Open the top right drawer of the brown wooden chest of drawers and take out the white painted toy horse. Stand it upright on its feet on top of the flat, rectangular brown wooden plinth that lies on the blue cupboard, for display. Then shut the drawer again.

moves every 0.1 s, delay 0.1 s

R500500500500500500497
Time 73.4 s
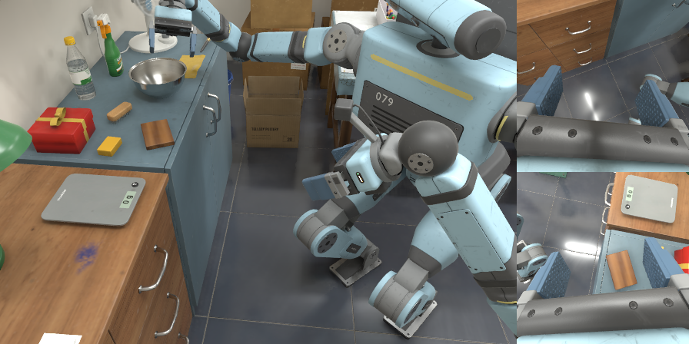C541 R444615505500566425404480481094e486653598 L528614380434562543558506581094e620659332

R501505494501501501500
R503512486502503503492
R506520475504505505500
R508527467505506507494
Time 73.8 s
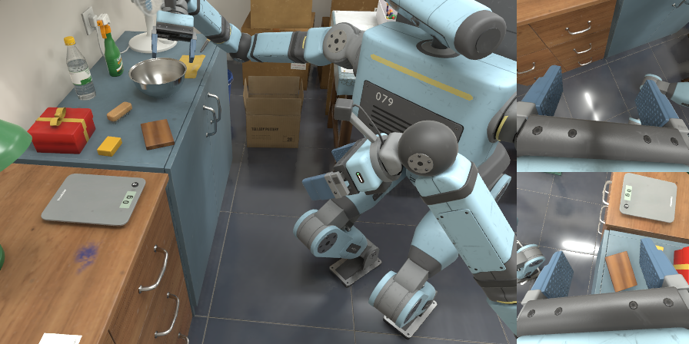C541 R445619500496568427404477484086e486653598 L528614380434562543558506581094e620659332

R509530462506507509500
R509532460506507509494e490511480
R509532460506507509500e488515474
R510532460506507508495e488517471
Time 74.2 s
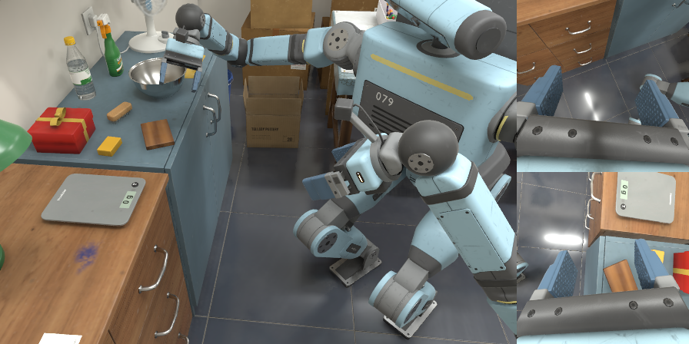C541 R449633483480573434406466491074e483656593 L528614380434562542558506581094e620659332

R510531460506508508500e488518466
R510531460506508509494e489519463
R510532460506507509500e490520461
R509532461506507509495e492520458
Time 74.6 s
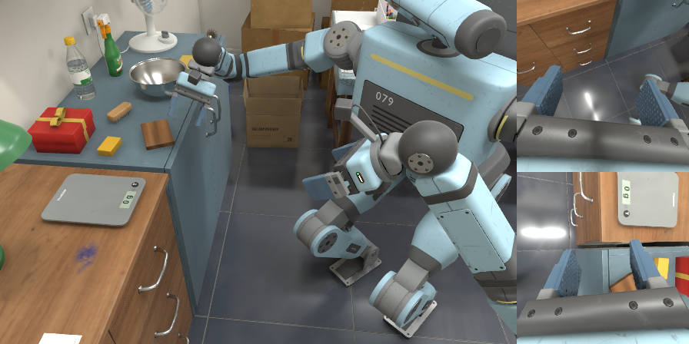C541 R453647465463575445411454498063e478664578 L528614380434562543558506581094e620659332

R509531461506507509500
R510531461506508509494
R510531461506508509500
R509531461506507508494
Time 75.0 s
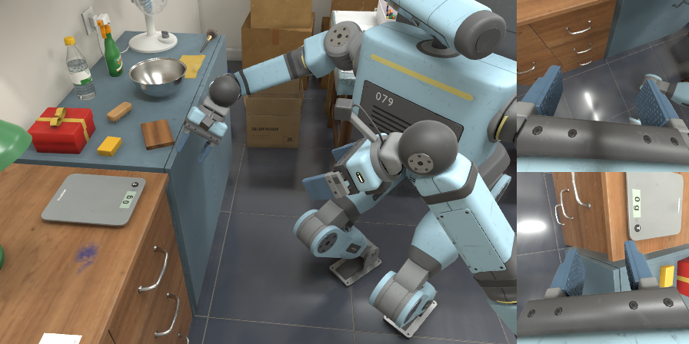C541 R457661448447573457418443503052e475672559 L528614380434562542558506581094e620659332

R510531461506507508500e498506457
R511531461506507509495e492490459
R510530461506507509500e489480459
R509531461506507508495e490477456
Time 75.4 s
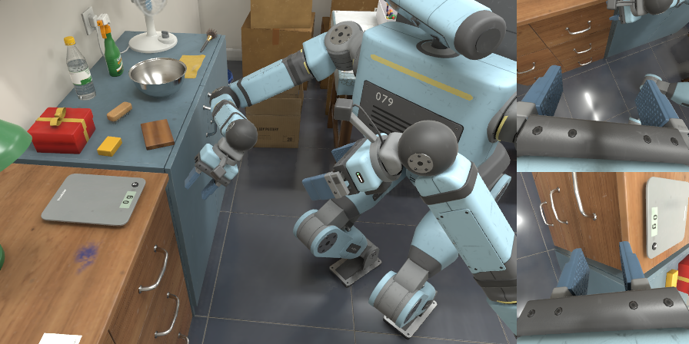C541 R461675430434569471427432506041e473674539 L528614380434562542558506581094e620659332

R506533463506507508500e493477455
R501536465505507507500e496477455
R493539470504505505500e497476462
R484541477503503504500e498477470
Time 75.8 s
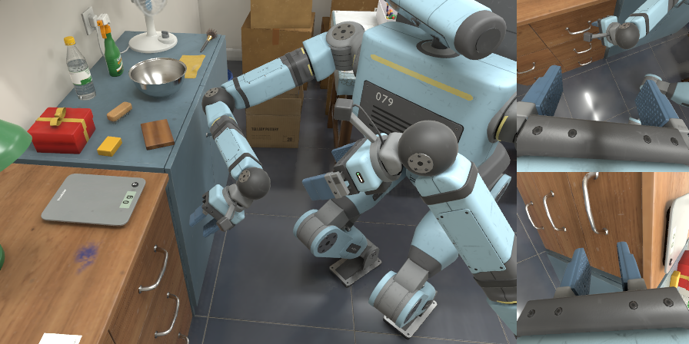C541 R463690414423562484436423507036e470664519 L528614380434562542558506581094e620659332

R476541485502502502500e498478479
R471539491501500500497e497478485
R474531496500500499497e497481490
R481522498499500499497e499487491
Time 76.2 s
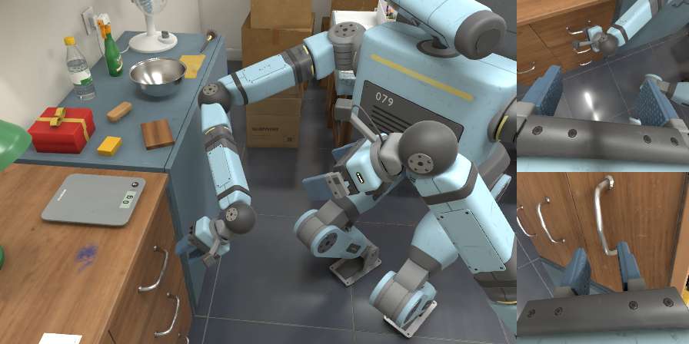C541 R451708408421560488439421506036e469654508 L528614380434562542558506581094e620659332

R489513499500499499497e499490496
R496505500500499499497
hold
hold
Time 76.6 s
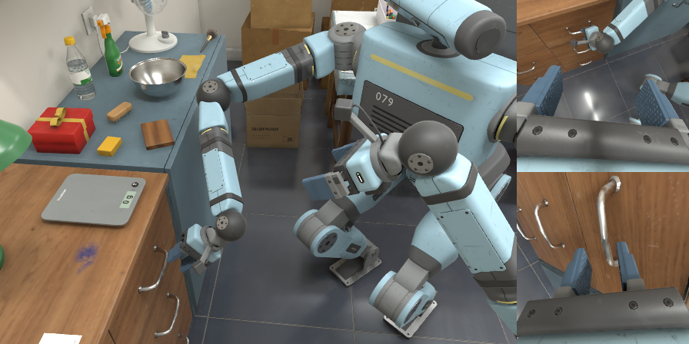C541 R447712407421560487439421506033e469650506 L528614380434562543558506581094e620659332

hold
hold
R492506499e500496496
R484512497e501492491
R479514496e502497491
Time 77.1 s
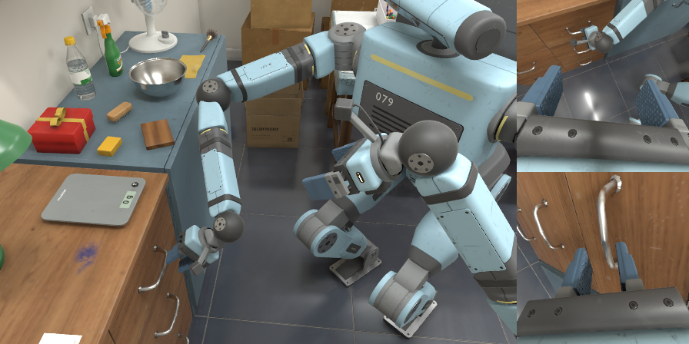C541 R445714407421560488439421506033e469649505 L528614380434562543558506581094e620659332

R478515496
R481515498
R485511497
R492505498
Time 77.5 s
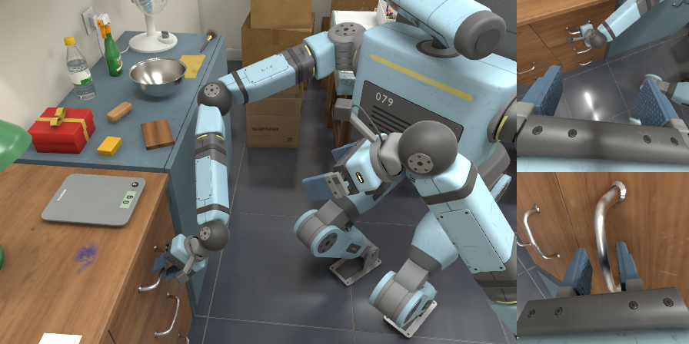C541 R436720406421560488439421506033e470650502 L528614380434562543558506581094e620659332

hold
hold
R500500500500500500467
hold
hold
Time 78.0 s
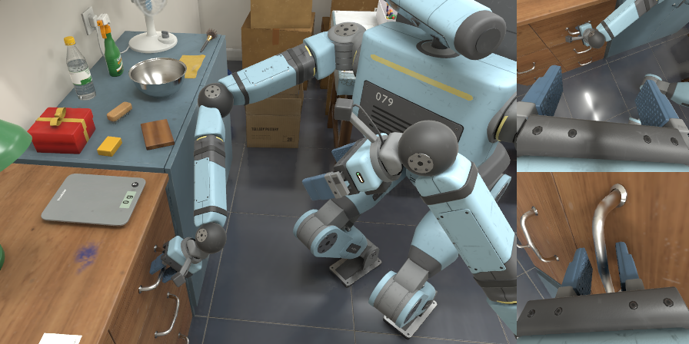C541 R435721405421560488439421506033e470651502 L528614380434562543558506581094e620659332

hold
hold
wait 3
R508501499
R517501498
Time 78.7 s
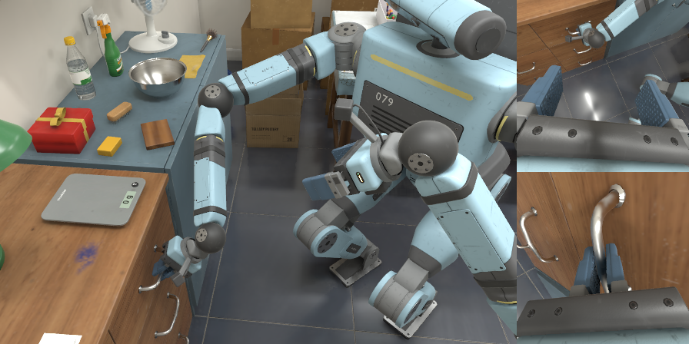C541 R435721405421560488439421507012e470651502 L528614380434562543558506581094e620659332

R530501497
R542501495e503495489
R549501494e504490484
R550501494e506495483
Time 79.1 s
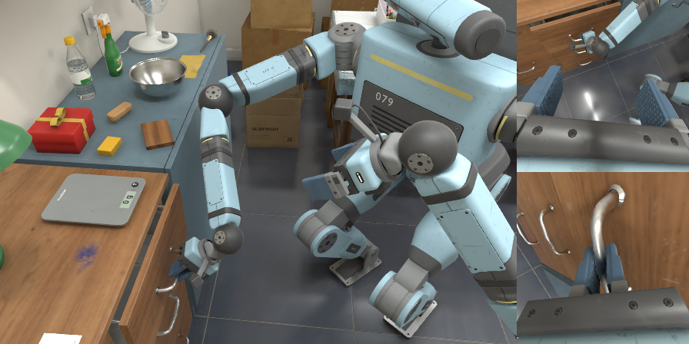C541 R448721404421560488439421507012e471650499 L528614380434562543558506581094e620659332

R551501494e508503483
R552501494e509503482
R553501493e511494474
R553501493e512494474
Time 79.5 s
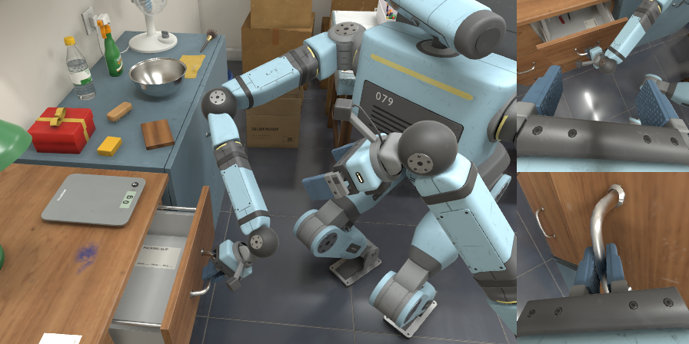C541 R469721401421560488439421507012e474649492 L528614380434562543558506581094e620659332

R552501493e514502476
R552501493e515505477
R552501493e518496470
R553501492e521493467
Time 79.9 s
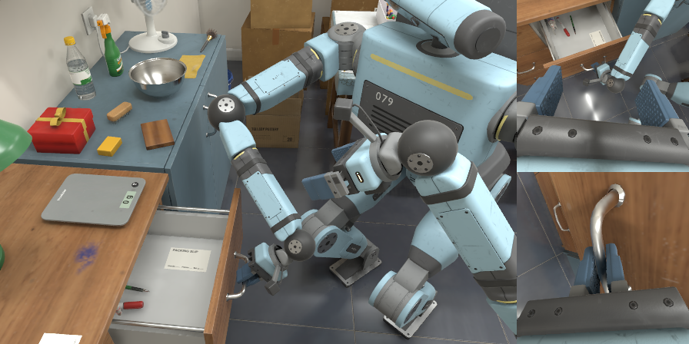C541 R494721399421560488439421507012e481648478 L528614380434562542558506581094e620659332

R552501492e523491467
R552501492e525495468
R548501492e524497472
R541501493e524495474
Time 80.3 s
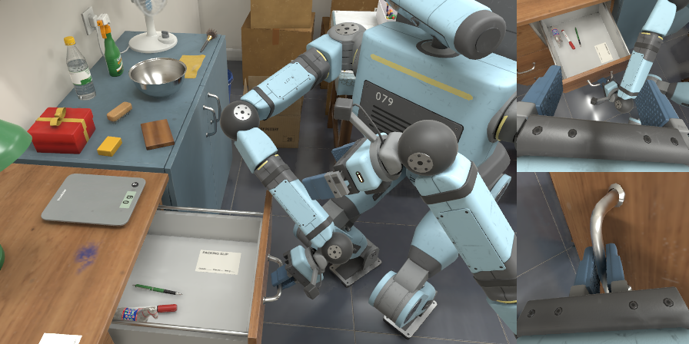C541 R513721397421560488439421507012e489645468 L528614380434562542558506581094e620659332

R530501494e519494480
R521501495
R511501496
hold
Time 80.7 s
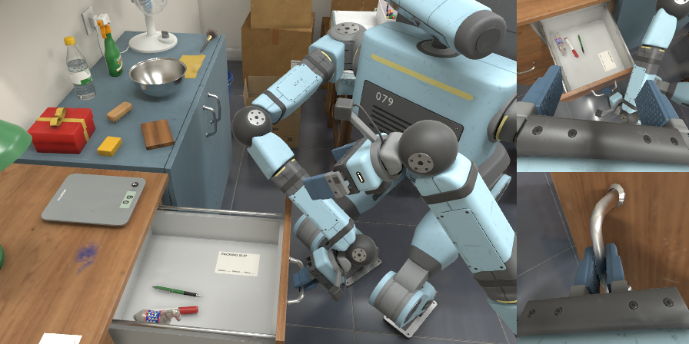C541 R525721396421560488439421507012e496644460 L528614380434562542558506581094e620659332

hold
R500500500500500500500
hold
hold
hold
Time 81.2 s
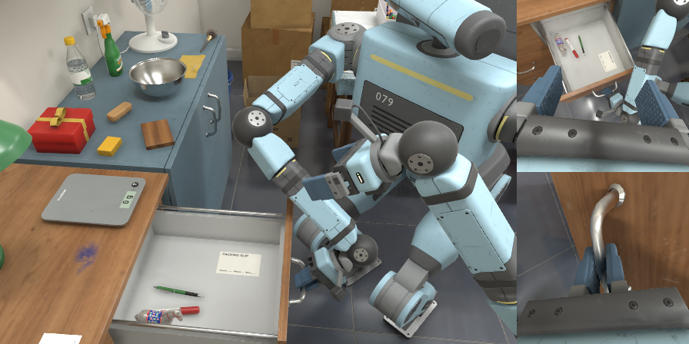C541 R525721396421560488439421507012e497644459 L528614380434562543558506581094e620659332

R500500500500500500520
hold
hold
hold
hold
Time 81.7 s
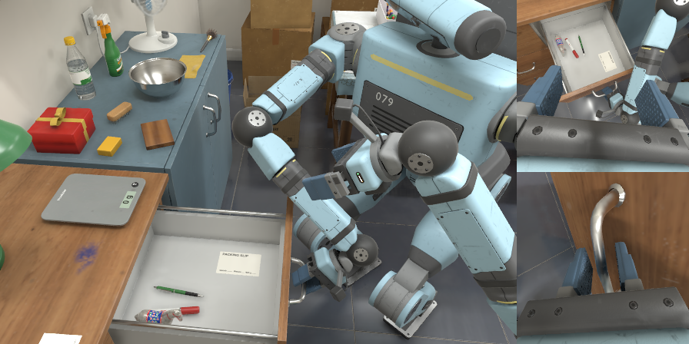C541 R525721396421560488439421507032e497644459 L528614380434562543558506581094e620659332

R507495499500499500500
R516487499501497499500
R517473498503494499500
R511461496505491499500
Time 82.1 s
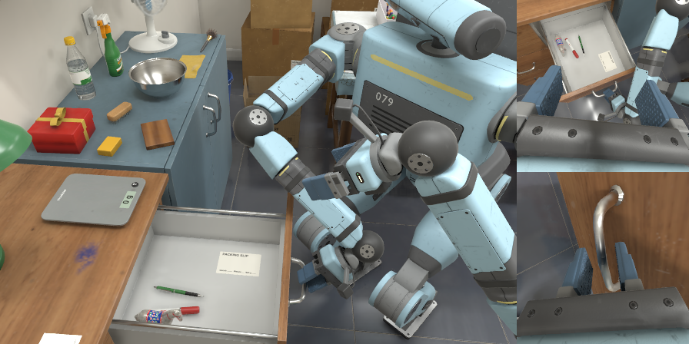C541 R530717395422561487438421504032e498643458 L528614380434562543558506581094e620659332

R501453494507488499500
R494451492508486498500
R490450490508486498500
R489450490509486498500
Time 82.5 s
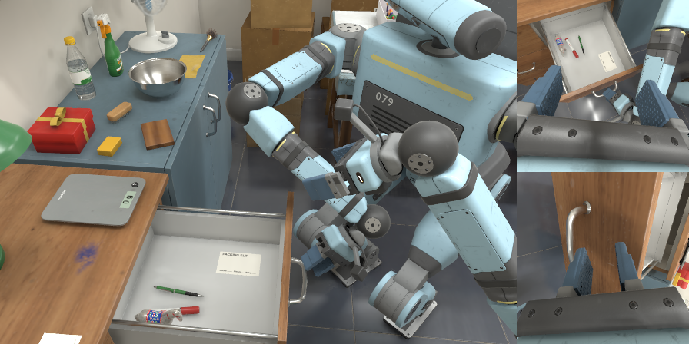C541 R530696392427564479438424484032e494627460 L528614380434562543558506581094e620659332

R485455491509485499500
R481462491508484499503
R474473491509485498500
R467485491509485498505
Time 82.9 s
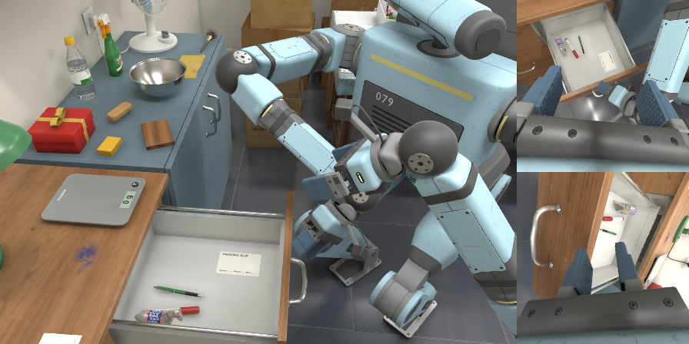C541 R522677388434569471443429459034e488611467 L528614380434562543558506581094e620659332

R460499492508485498500
R455510493508485498503
R453519494508486498500
R453522495507488499500
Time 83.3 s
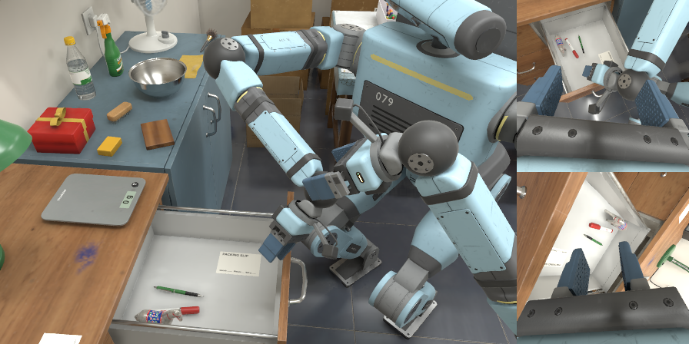C541 R504678385444576467452437438040e480608478 L528614380434562543558506581094e620659332

R454523496507488499500
R454523496507488499505
R454523495506488499500
R454523495506488498503
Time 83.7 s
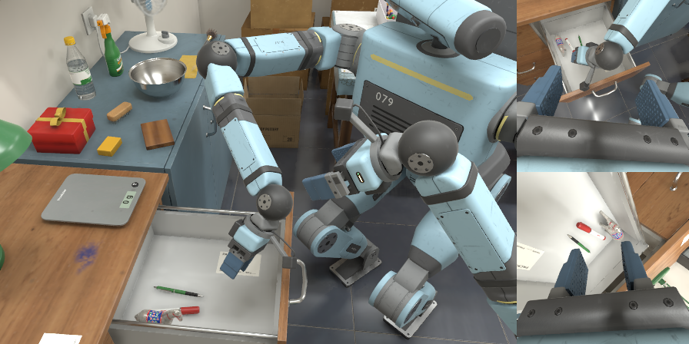C541 R483688383451580466464446424045e475613485 L528614380434562543558506581094e620659332

R454522496507487498500
R454522496507487499500
R457522495507488499500
R459521496506489499503
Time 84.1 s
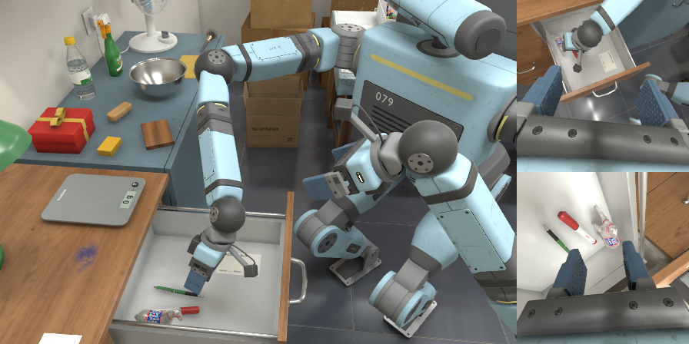C541 R463699381460585466479455413048e472620489 L528614380434562542558506581094e620659332

R467516497505491499500
R477511498503494500500
R489505498502497500500e502504497
R497502500501499500500e501500498
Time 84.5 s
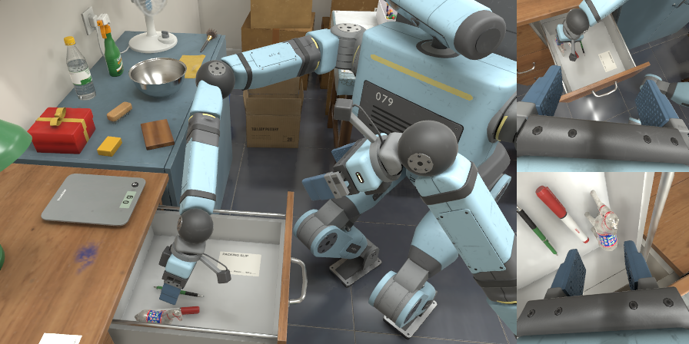C541 R450705380465588467488461409051e473627488 L528614380434562542558506581094e620659332

Re500499499
hold
R499500499
R493506497
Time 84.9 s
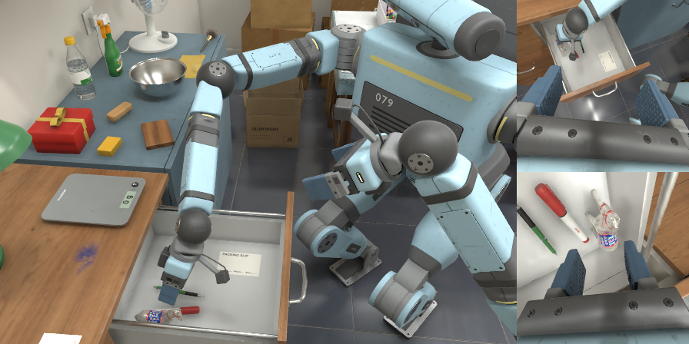C541 R449705380465588468489462408051e473627487 L528614380434562543558506581094e620659332

R486515495499500500500
R482524493
R480528491
R484527490
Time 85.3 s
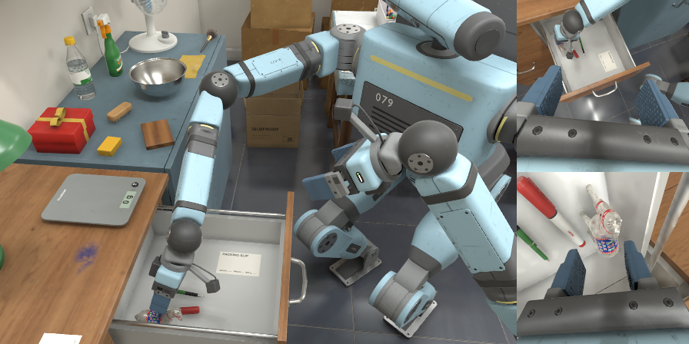C541 R443713377465588467489461409051e475632484 L528614380434562542558506581094e620659332

R488524491
R492520492
R494515494
R496508497
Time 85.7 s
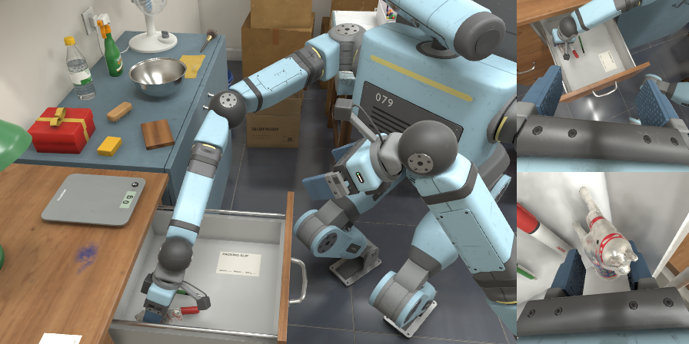C541 R438723373466588467489461409051e480643478 L528614380434562543558506581094e620659332

R499503499
hold
R500499500500501500460
R500500500500501500460
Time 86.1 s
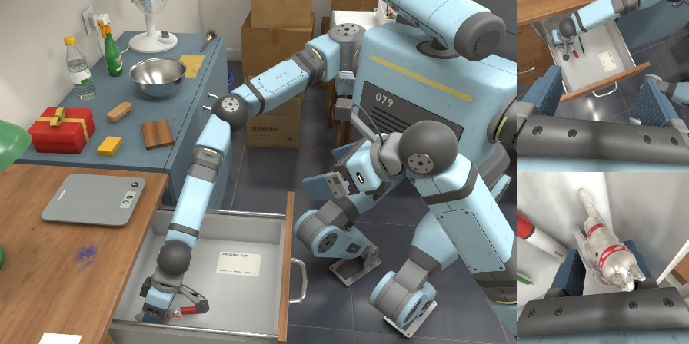C541 R437724373465588467489461409051e482645476 L528614380434562543558506581094e620659332

R500500500500500500460
R500502500500500500490
R500501500500500501490
R500501500500500501490
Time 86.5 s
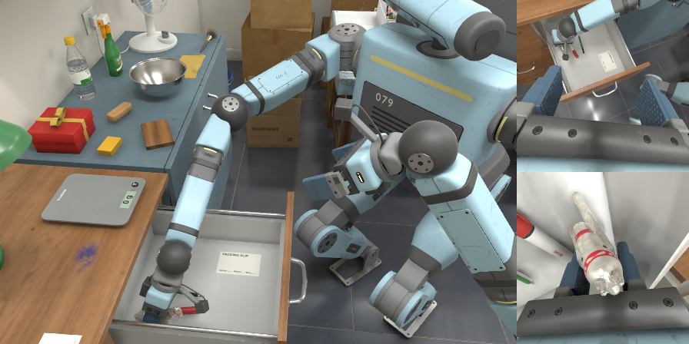C541 R437724373465588467488461409036e482645476 L528614380434562543558506581094e620659332

hold
hold
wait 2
R504492503
R508481508
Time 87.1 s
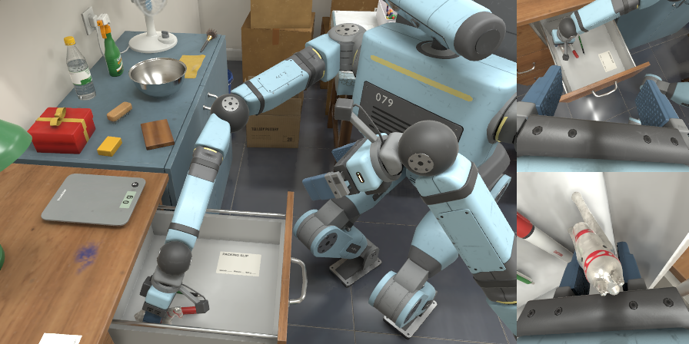C541 R438724373465588467488461409036e482645476 L528614380434562543558506581094e620659332

R510469511
R512462513
R511457514
R509454515e486463522
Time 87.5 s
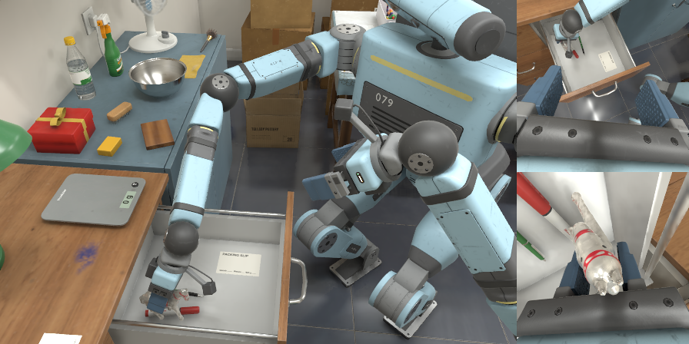C541 R442710378464587467489460409036e475634484 L528614380434562543558506581094e620659332

R508451515e489464521
R508451515e491467520
R508454514e493471520
R507457513e495472519
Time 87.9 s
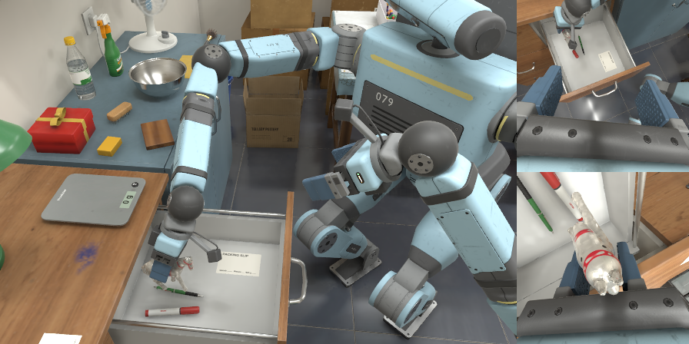C541 R446689385464587467489461409036e470619494 L528614380434562543558506581094e620659332

R506466510
R504477506
R501489503
hold
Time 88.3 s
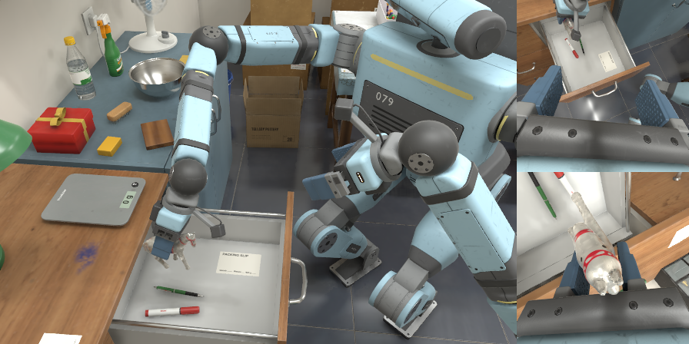C541 R448676389465587467488461409036e469609501 L528614380434562543558506581094e620659332

hold
hold
R498493509500502500500
R496486519500505500500
R493478529500508500500
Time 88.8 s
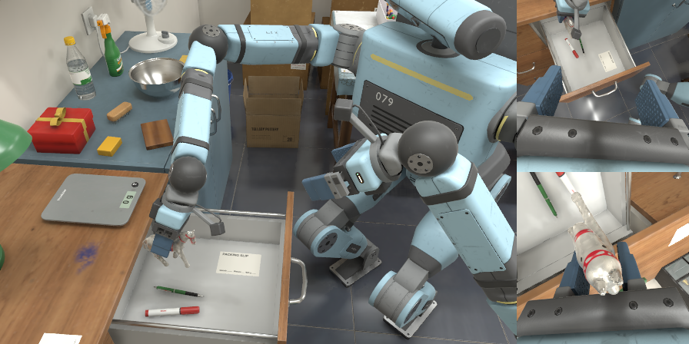C541 R448675390464587467487461409036e468608502 L528614380434562543558506581094e620659332

R491474536500510500500
R489473542500511499500
R488476545500512499500
R488481547500513500500e498484538
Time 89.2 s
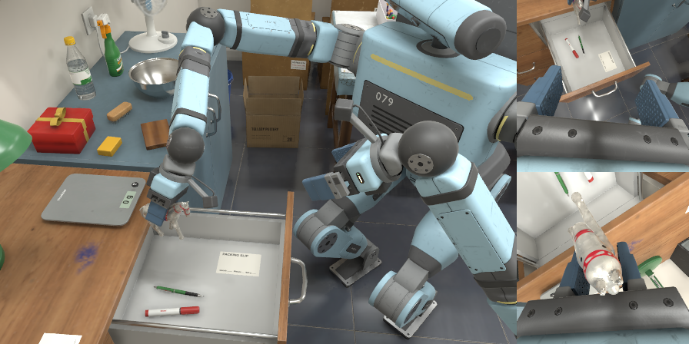C541 R444665406460587472474460412036e466601516 L528614380434562543558506581094e620659332

R488486549501514500500
R488491550501515500500
R487496551501516500500
R487498551500516499500
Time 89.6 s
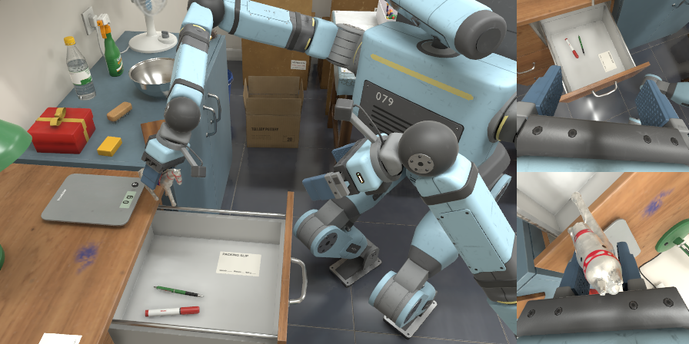C541 R439658427455587481457461419036e465596533 L528614380434562543558506581094e620659332

R488500551500515499500e503498538
R488500551501515500500
R488499551501516500500
R487500551500516500500
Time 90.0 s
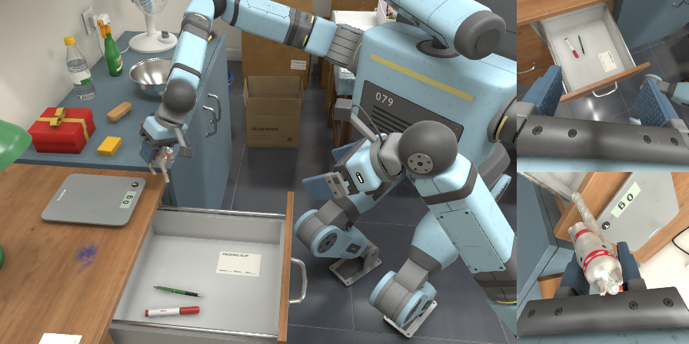C541 R434658450453588492439461431036e466596550 L528614380434562543558506581094e620659332

R488500551500515500500
R488500551501515500500
R488500551501516500500e509507535
R488500551500515500500e511506534
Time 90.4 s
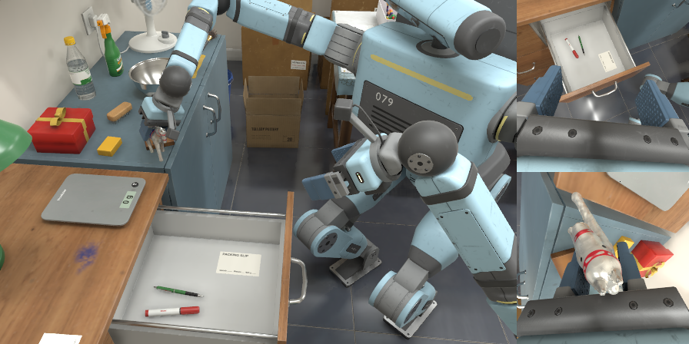C541 R428658472452588504424461448036e469599567 L528614380434562543558506581094e620659332

R489500550500515500500e512508534
R490503547500514499500e511511530
R490506542500512500500e510517528
R492512535501508500500e508522524
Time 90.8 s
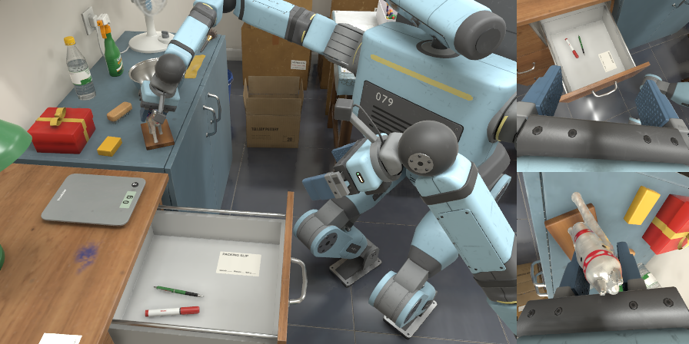C541 R423659494455588514414461466036e474603582 L528614380434562543558506581094e620659332

R494516528501505500500e507518519
R495515519500503500500e505508511
R497512513500502500500e504505508
R499506507
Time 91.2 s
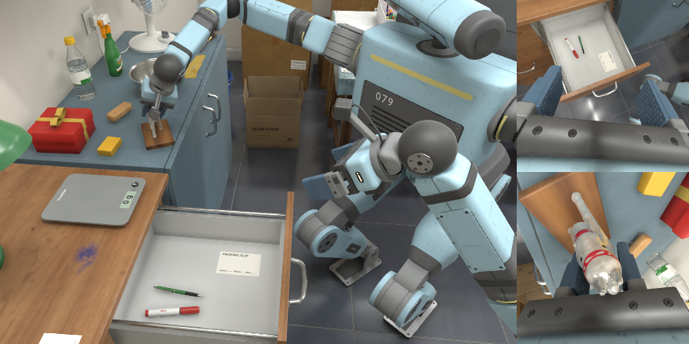C541 R420665507456588519411462474036e478610590 L528614380434562543558506581094e620659332

R500502502
hold
hold
hold
R500500500
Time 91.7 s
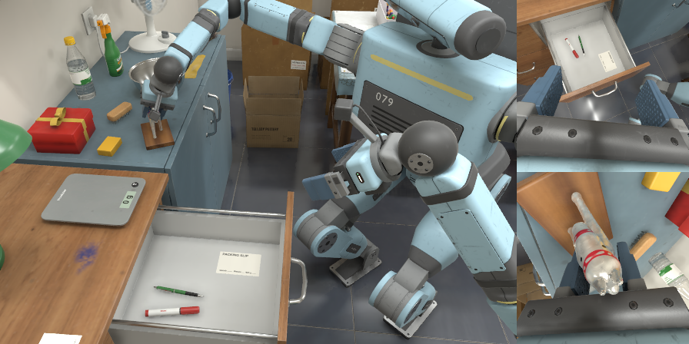C541 R420667509456588519411462475036e478611592 L528614380434562543558506581094e620659332

R500501500
R500503500
R500504500
R500503500
R500504500
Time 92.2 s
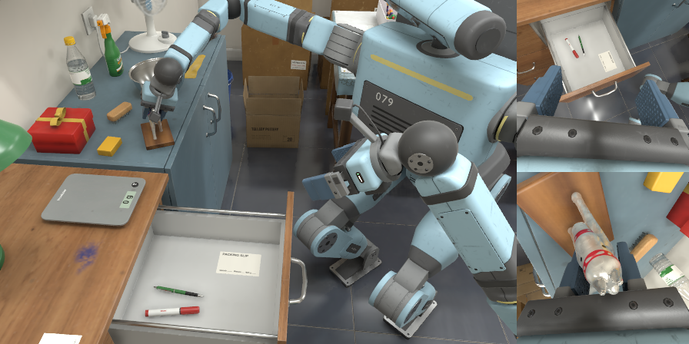C541 R420668509456588519411462475036e478612591 L528614380434562543558506581094e620659332

R500505500
R500500500
R500499500
hold
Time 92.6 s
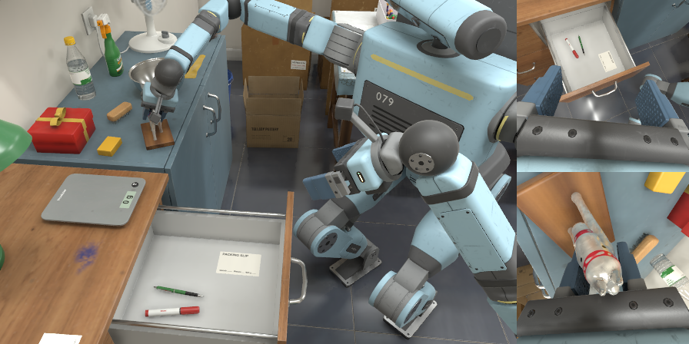C541 R420669509456588519411461475036e478612592 L528614380434562543558506581094e620659332

hold
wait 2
R500500500500500500526
hold
hold
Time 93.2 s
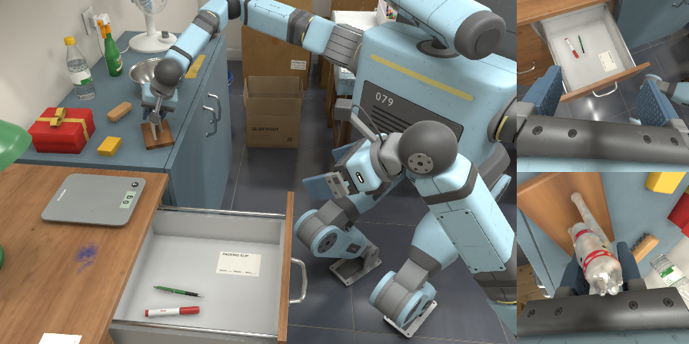C541 R420669509456588519411462475036e478612591 L528614380434562543558506581094e620659332

hold
hold
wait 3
R505490497
R511478495
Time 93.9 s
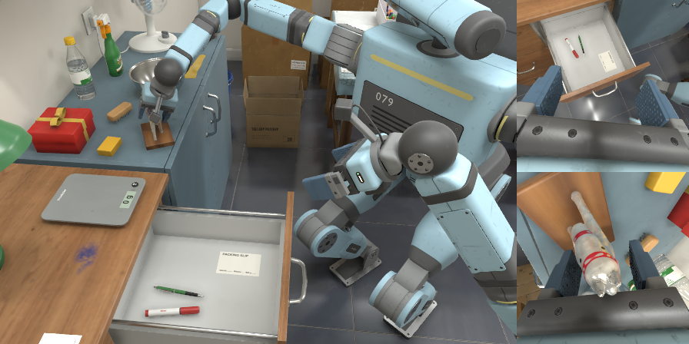C541 R420668509456588519411462475062e478612591 L528614380434562543558506581094e620659332

R517466492
R522461489500500500496
R530470482499500502500
R536484475498500503491e496488490
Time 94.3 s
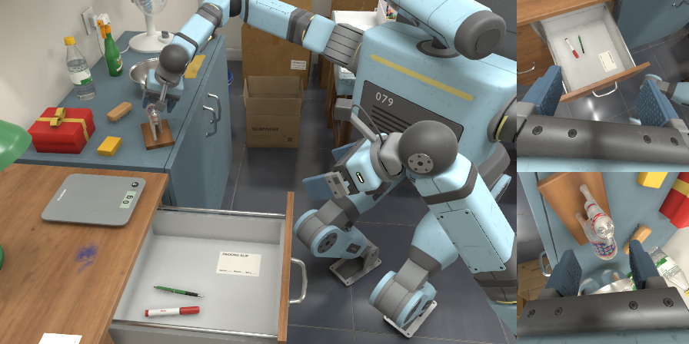C541 R427655506456588519411461475062e479609592 L528614380434562543558506581094e620659332

R539498470496501504500e493489484
R540508468496501505495e491491481
R540512468496500505500e489493475
R540512467495500505494e488492472
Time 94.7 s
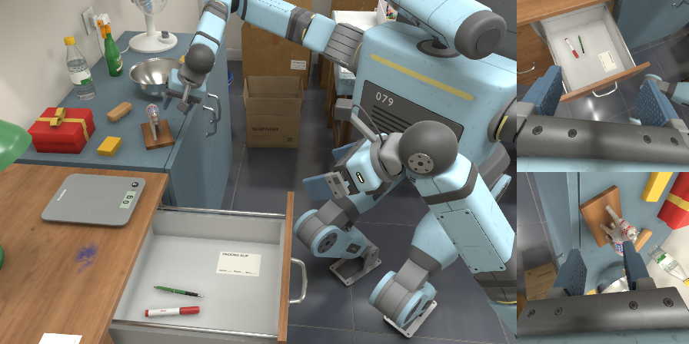C541 R444653493450586515414454478048e476605585 L528614380434562543558506581094e620659332

R540512467495500505500e487492467
R540512468495501504495e487492464
R539512468495501505500e488490457
R540512468495500505495
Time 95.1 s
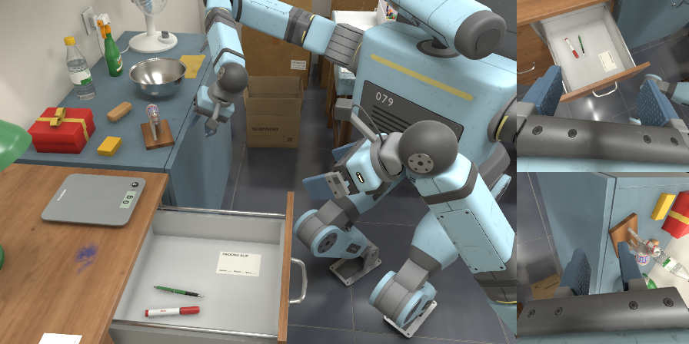C541 R462658478444582509418446482037e470601571 L528614380434562543558506581094e620659332

R540511467495500505500
R540511467496500505495
R540511467496500505500e494497440
R540511468495500504494e499499438
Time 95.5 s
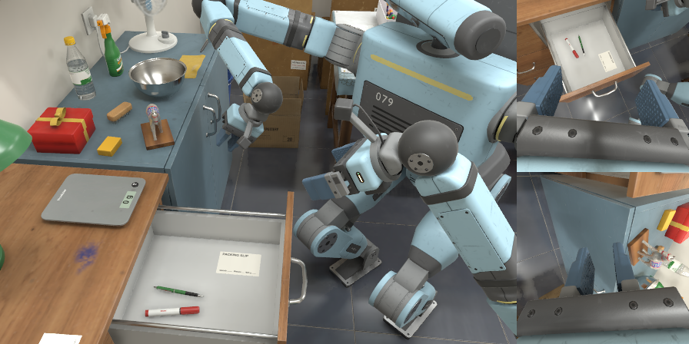C541 R480663464437578504423438486027e465599548 L528614380434562542558506581094e620659332

R540511468495500504500e502502437
R540512468495501505495e507502433
R540512467495501505500e516490430
R540511467496500505495e521490431
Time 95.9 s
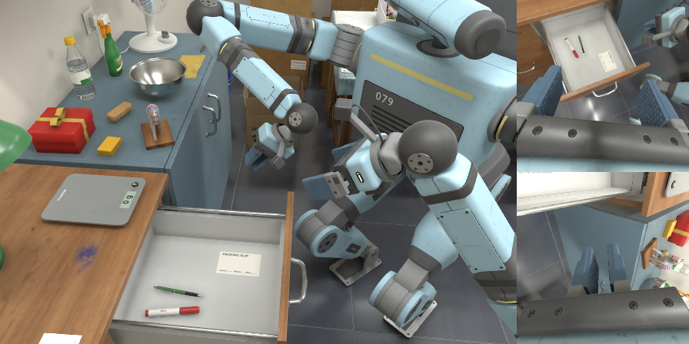C541 R497668449431573499427432492016e466599519 L528614380434562542558506581094e620659332

R540510468496500505500e528487433
R539511468495500505497e535486434
R540511468495500505500e542485436
R539513468495500505494e543492441
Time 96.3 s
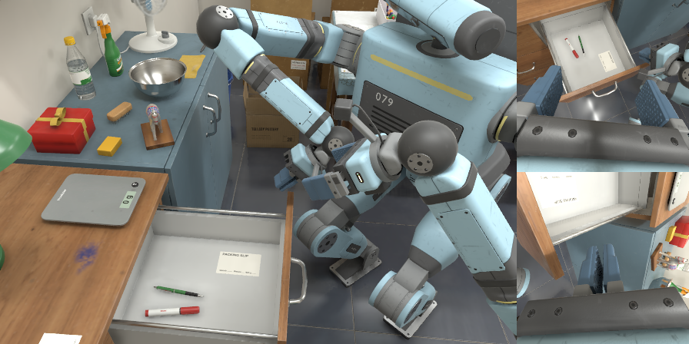C541 R515673435426567495433425497006e478593488 L528614380434562543558506581094e620659332

R535518467495500505500e538508448
R528525467496500504500e531521456
R516535471497500503500e526528464
R505543475497500503500e518531473
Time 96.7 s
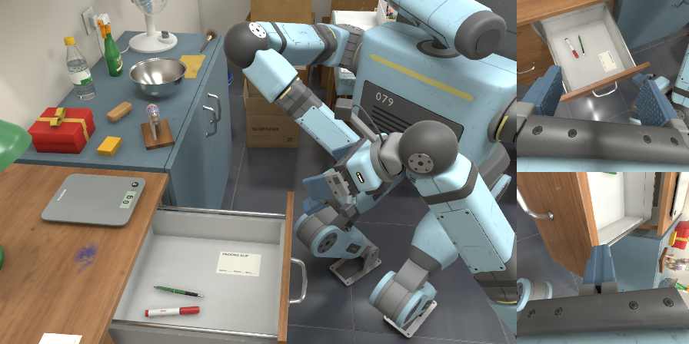C541 R530681420421560491439421502000e496595464 L528614380434562543558506581094e620659332

R496546479497500502500
R490544483498500502500
R487535491
R487524497
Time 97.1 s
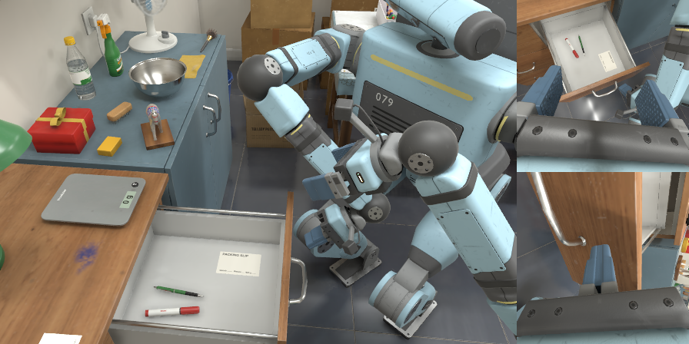C541 R530700410418556489443418506000e502610454 L528614380434562542558506581094e620659332

R491512500
hold
hold
hold
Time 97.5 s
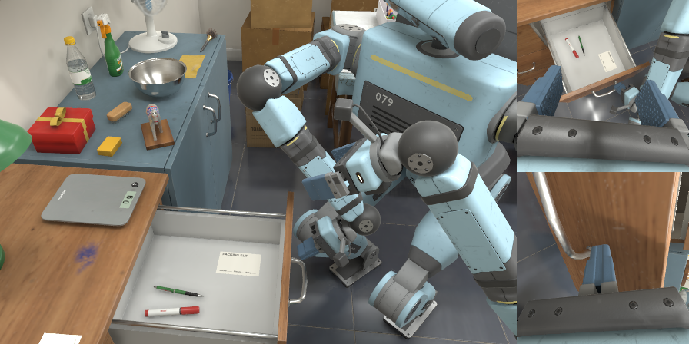C541 R526707409418556489443418506000e501614454 L528614380434562543558506581094e620659332

R492499501
R483499501
R477500502
R473500503
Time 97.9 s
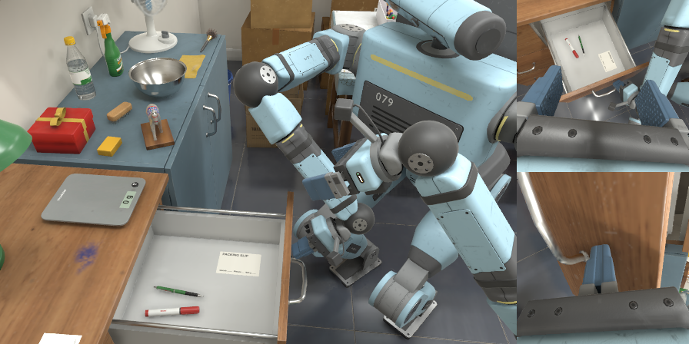C541 R522706410418556489443418506000e499613456 L528614380434562543558506581094e620659332

R462500504
R454500505
R450500506e473499528
R448500506e468506535
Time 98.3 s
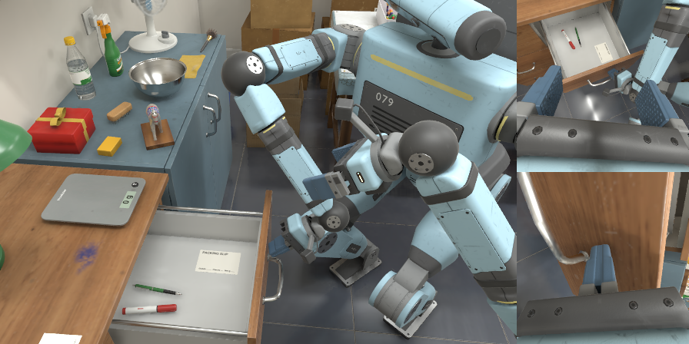C541 R505706412418556489443418506000e492610463 L528614380434562543558506581094e620659332

R447500506e466512540
R447500506e473509535
R447500506
R447500506
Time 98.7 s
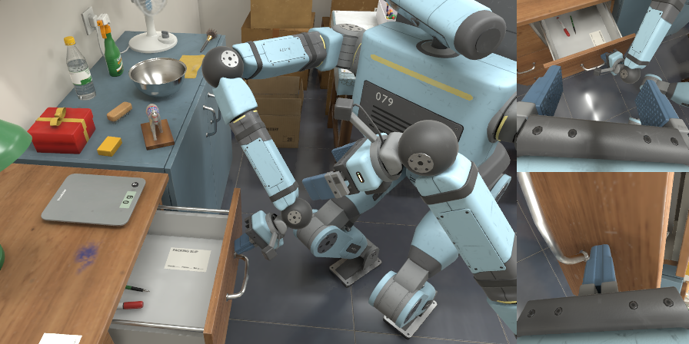C541 R483706414418556488443418506000e479613478 L528613380434562543558506581094e620659332

R447500506e480508534
R447500507e481511534
R447500507e487505526
R448500507
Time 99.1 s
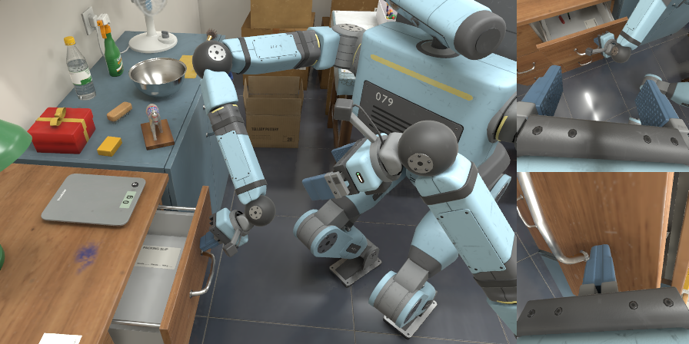C541 R461706416418557488443418506000e472615491 L528614380434562543558506581094e620659332

R453500506e490508523
R458500506e490514523
R468500505e494507515
R476501504
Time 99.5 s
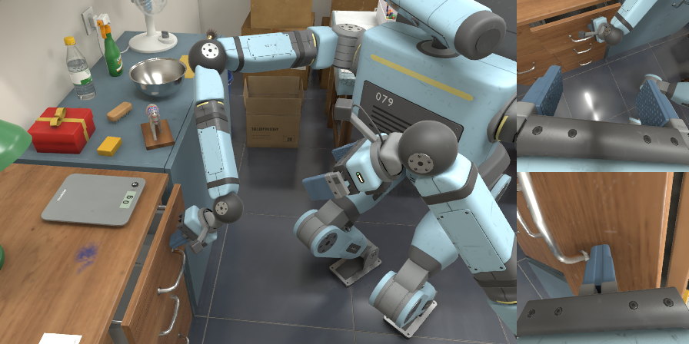C541 R442706419418557489443418506000e467619501 L528614380434562543558506581094e620659332

R483501502
R485501502
R486501502
R487501502
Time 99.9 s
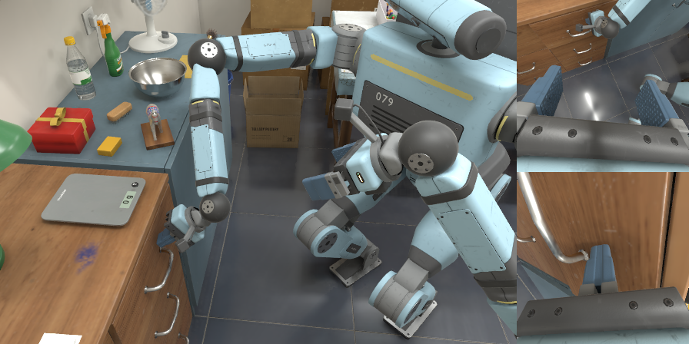C541 R435706420418556489443418506000e466619504 L528614380434562543558506581094e620659332

R493500501
hold
hold
R510498498
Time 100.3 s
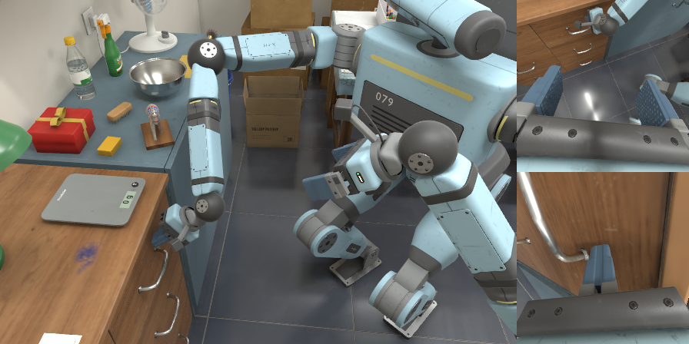C541 R432707420418556489443418506000e466619504 L528614380434562543558506581094e620659332

R521496497499500500514
R531491496
R537486496500500500540
R539480496501500500535e504486492
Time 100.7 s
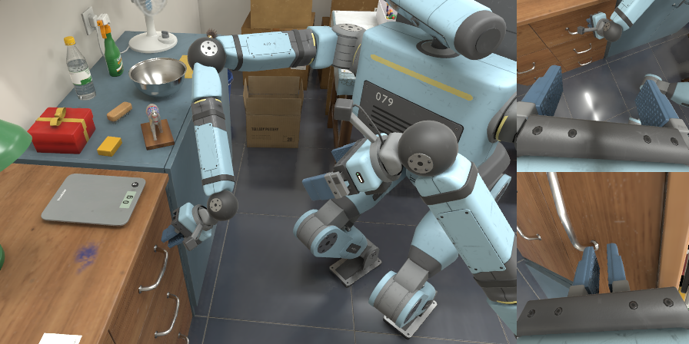C541 R443704419418556488443418506024e467618503 L528614380434562543558506581094e620659332

R538476496500500500540e505483491
R535476496500500500531e505483492
R531477496500500500524
R523483497
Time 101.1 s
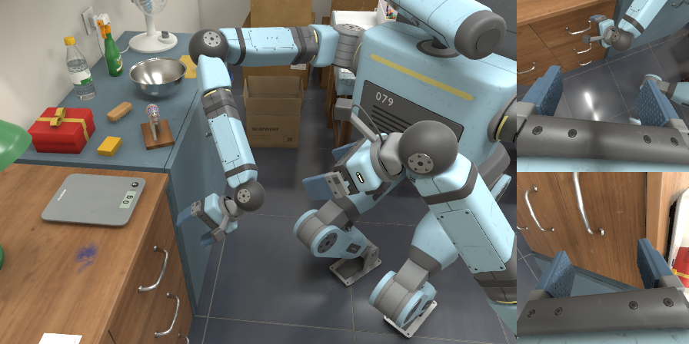C541 R459693417418556488443418506090e468611500 L528614380434562543558506581094e620659332

R515488498
R508495499
R502499500
hold
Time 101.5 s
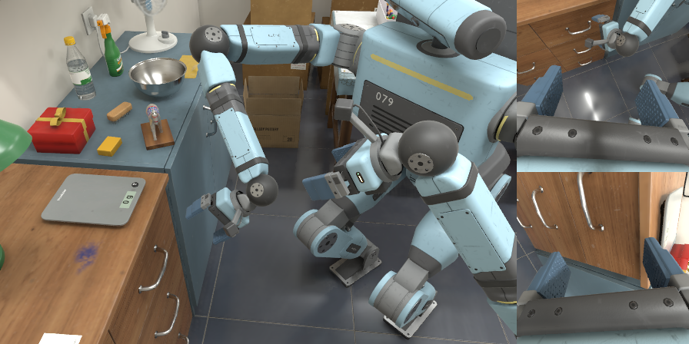C541 R465689416418556488443418506094e470608499 L528614380434562543558506581094e620659332

hold
R500500500
hold
hold
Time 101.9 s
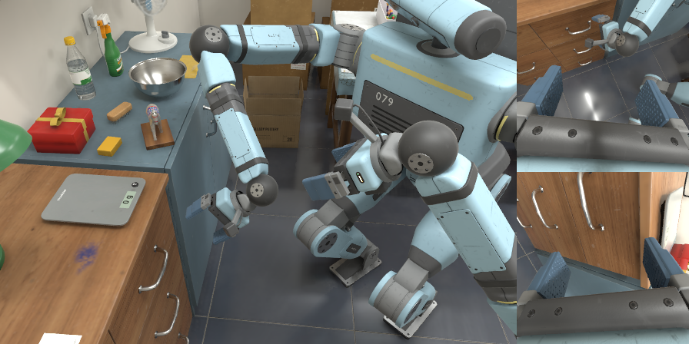C541 R465689416418556488443418506094e470608498 L528614380434562543558506581094e620659332

hold
hold
hold
hold
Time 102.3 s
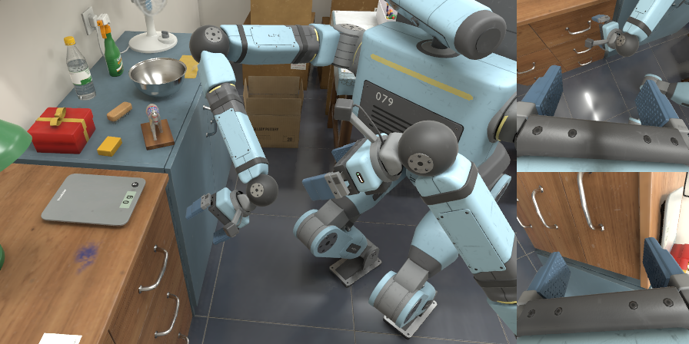C541 R465689416418556488443418506094e470608498 L528614380434562543558506581094e620659332

done
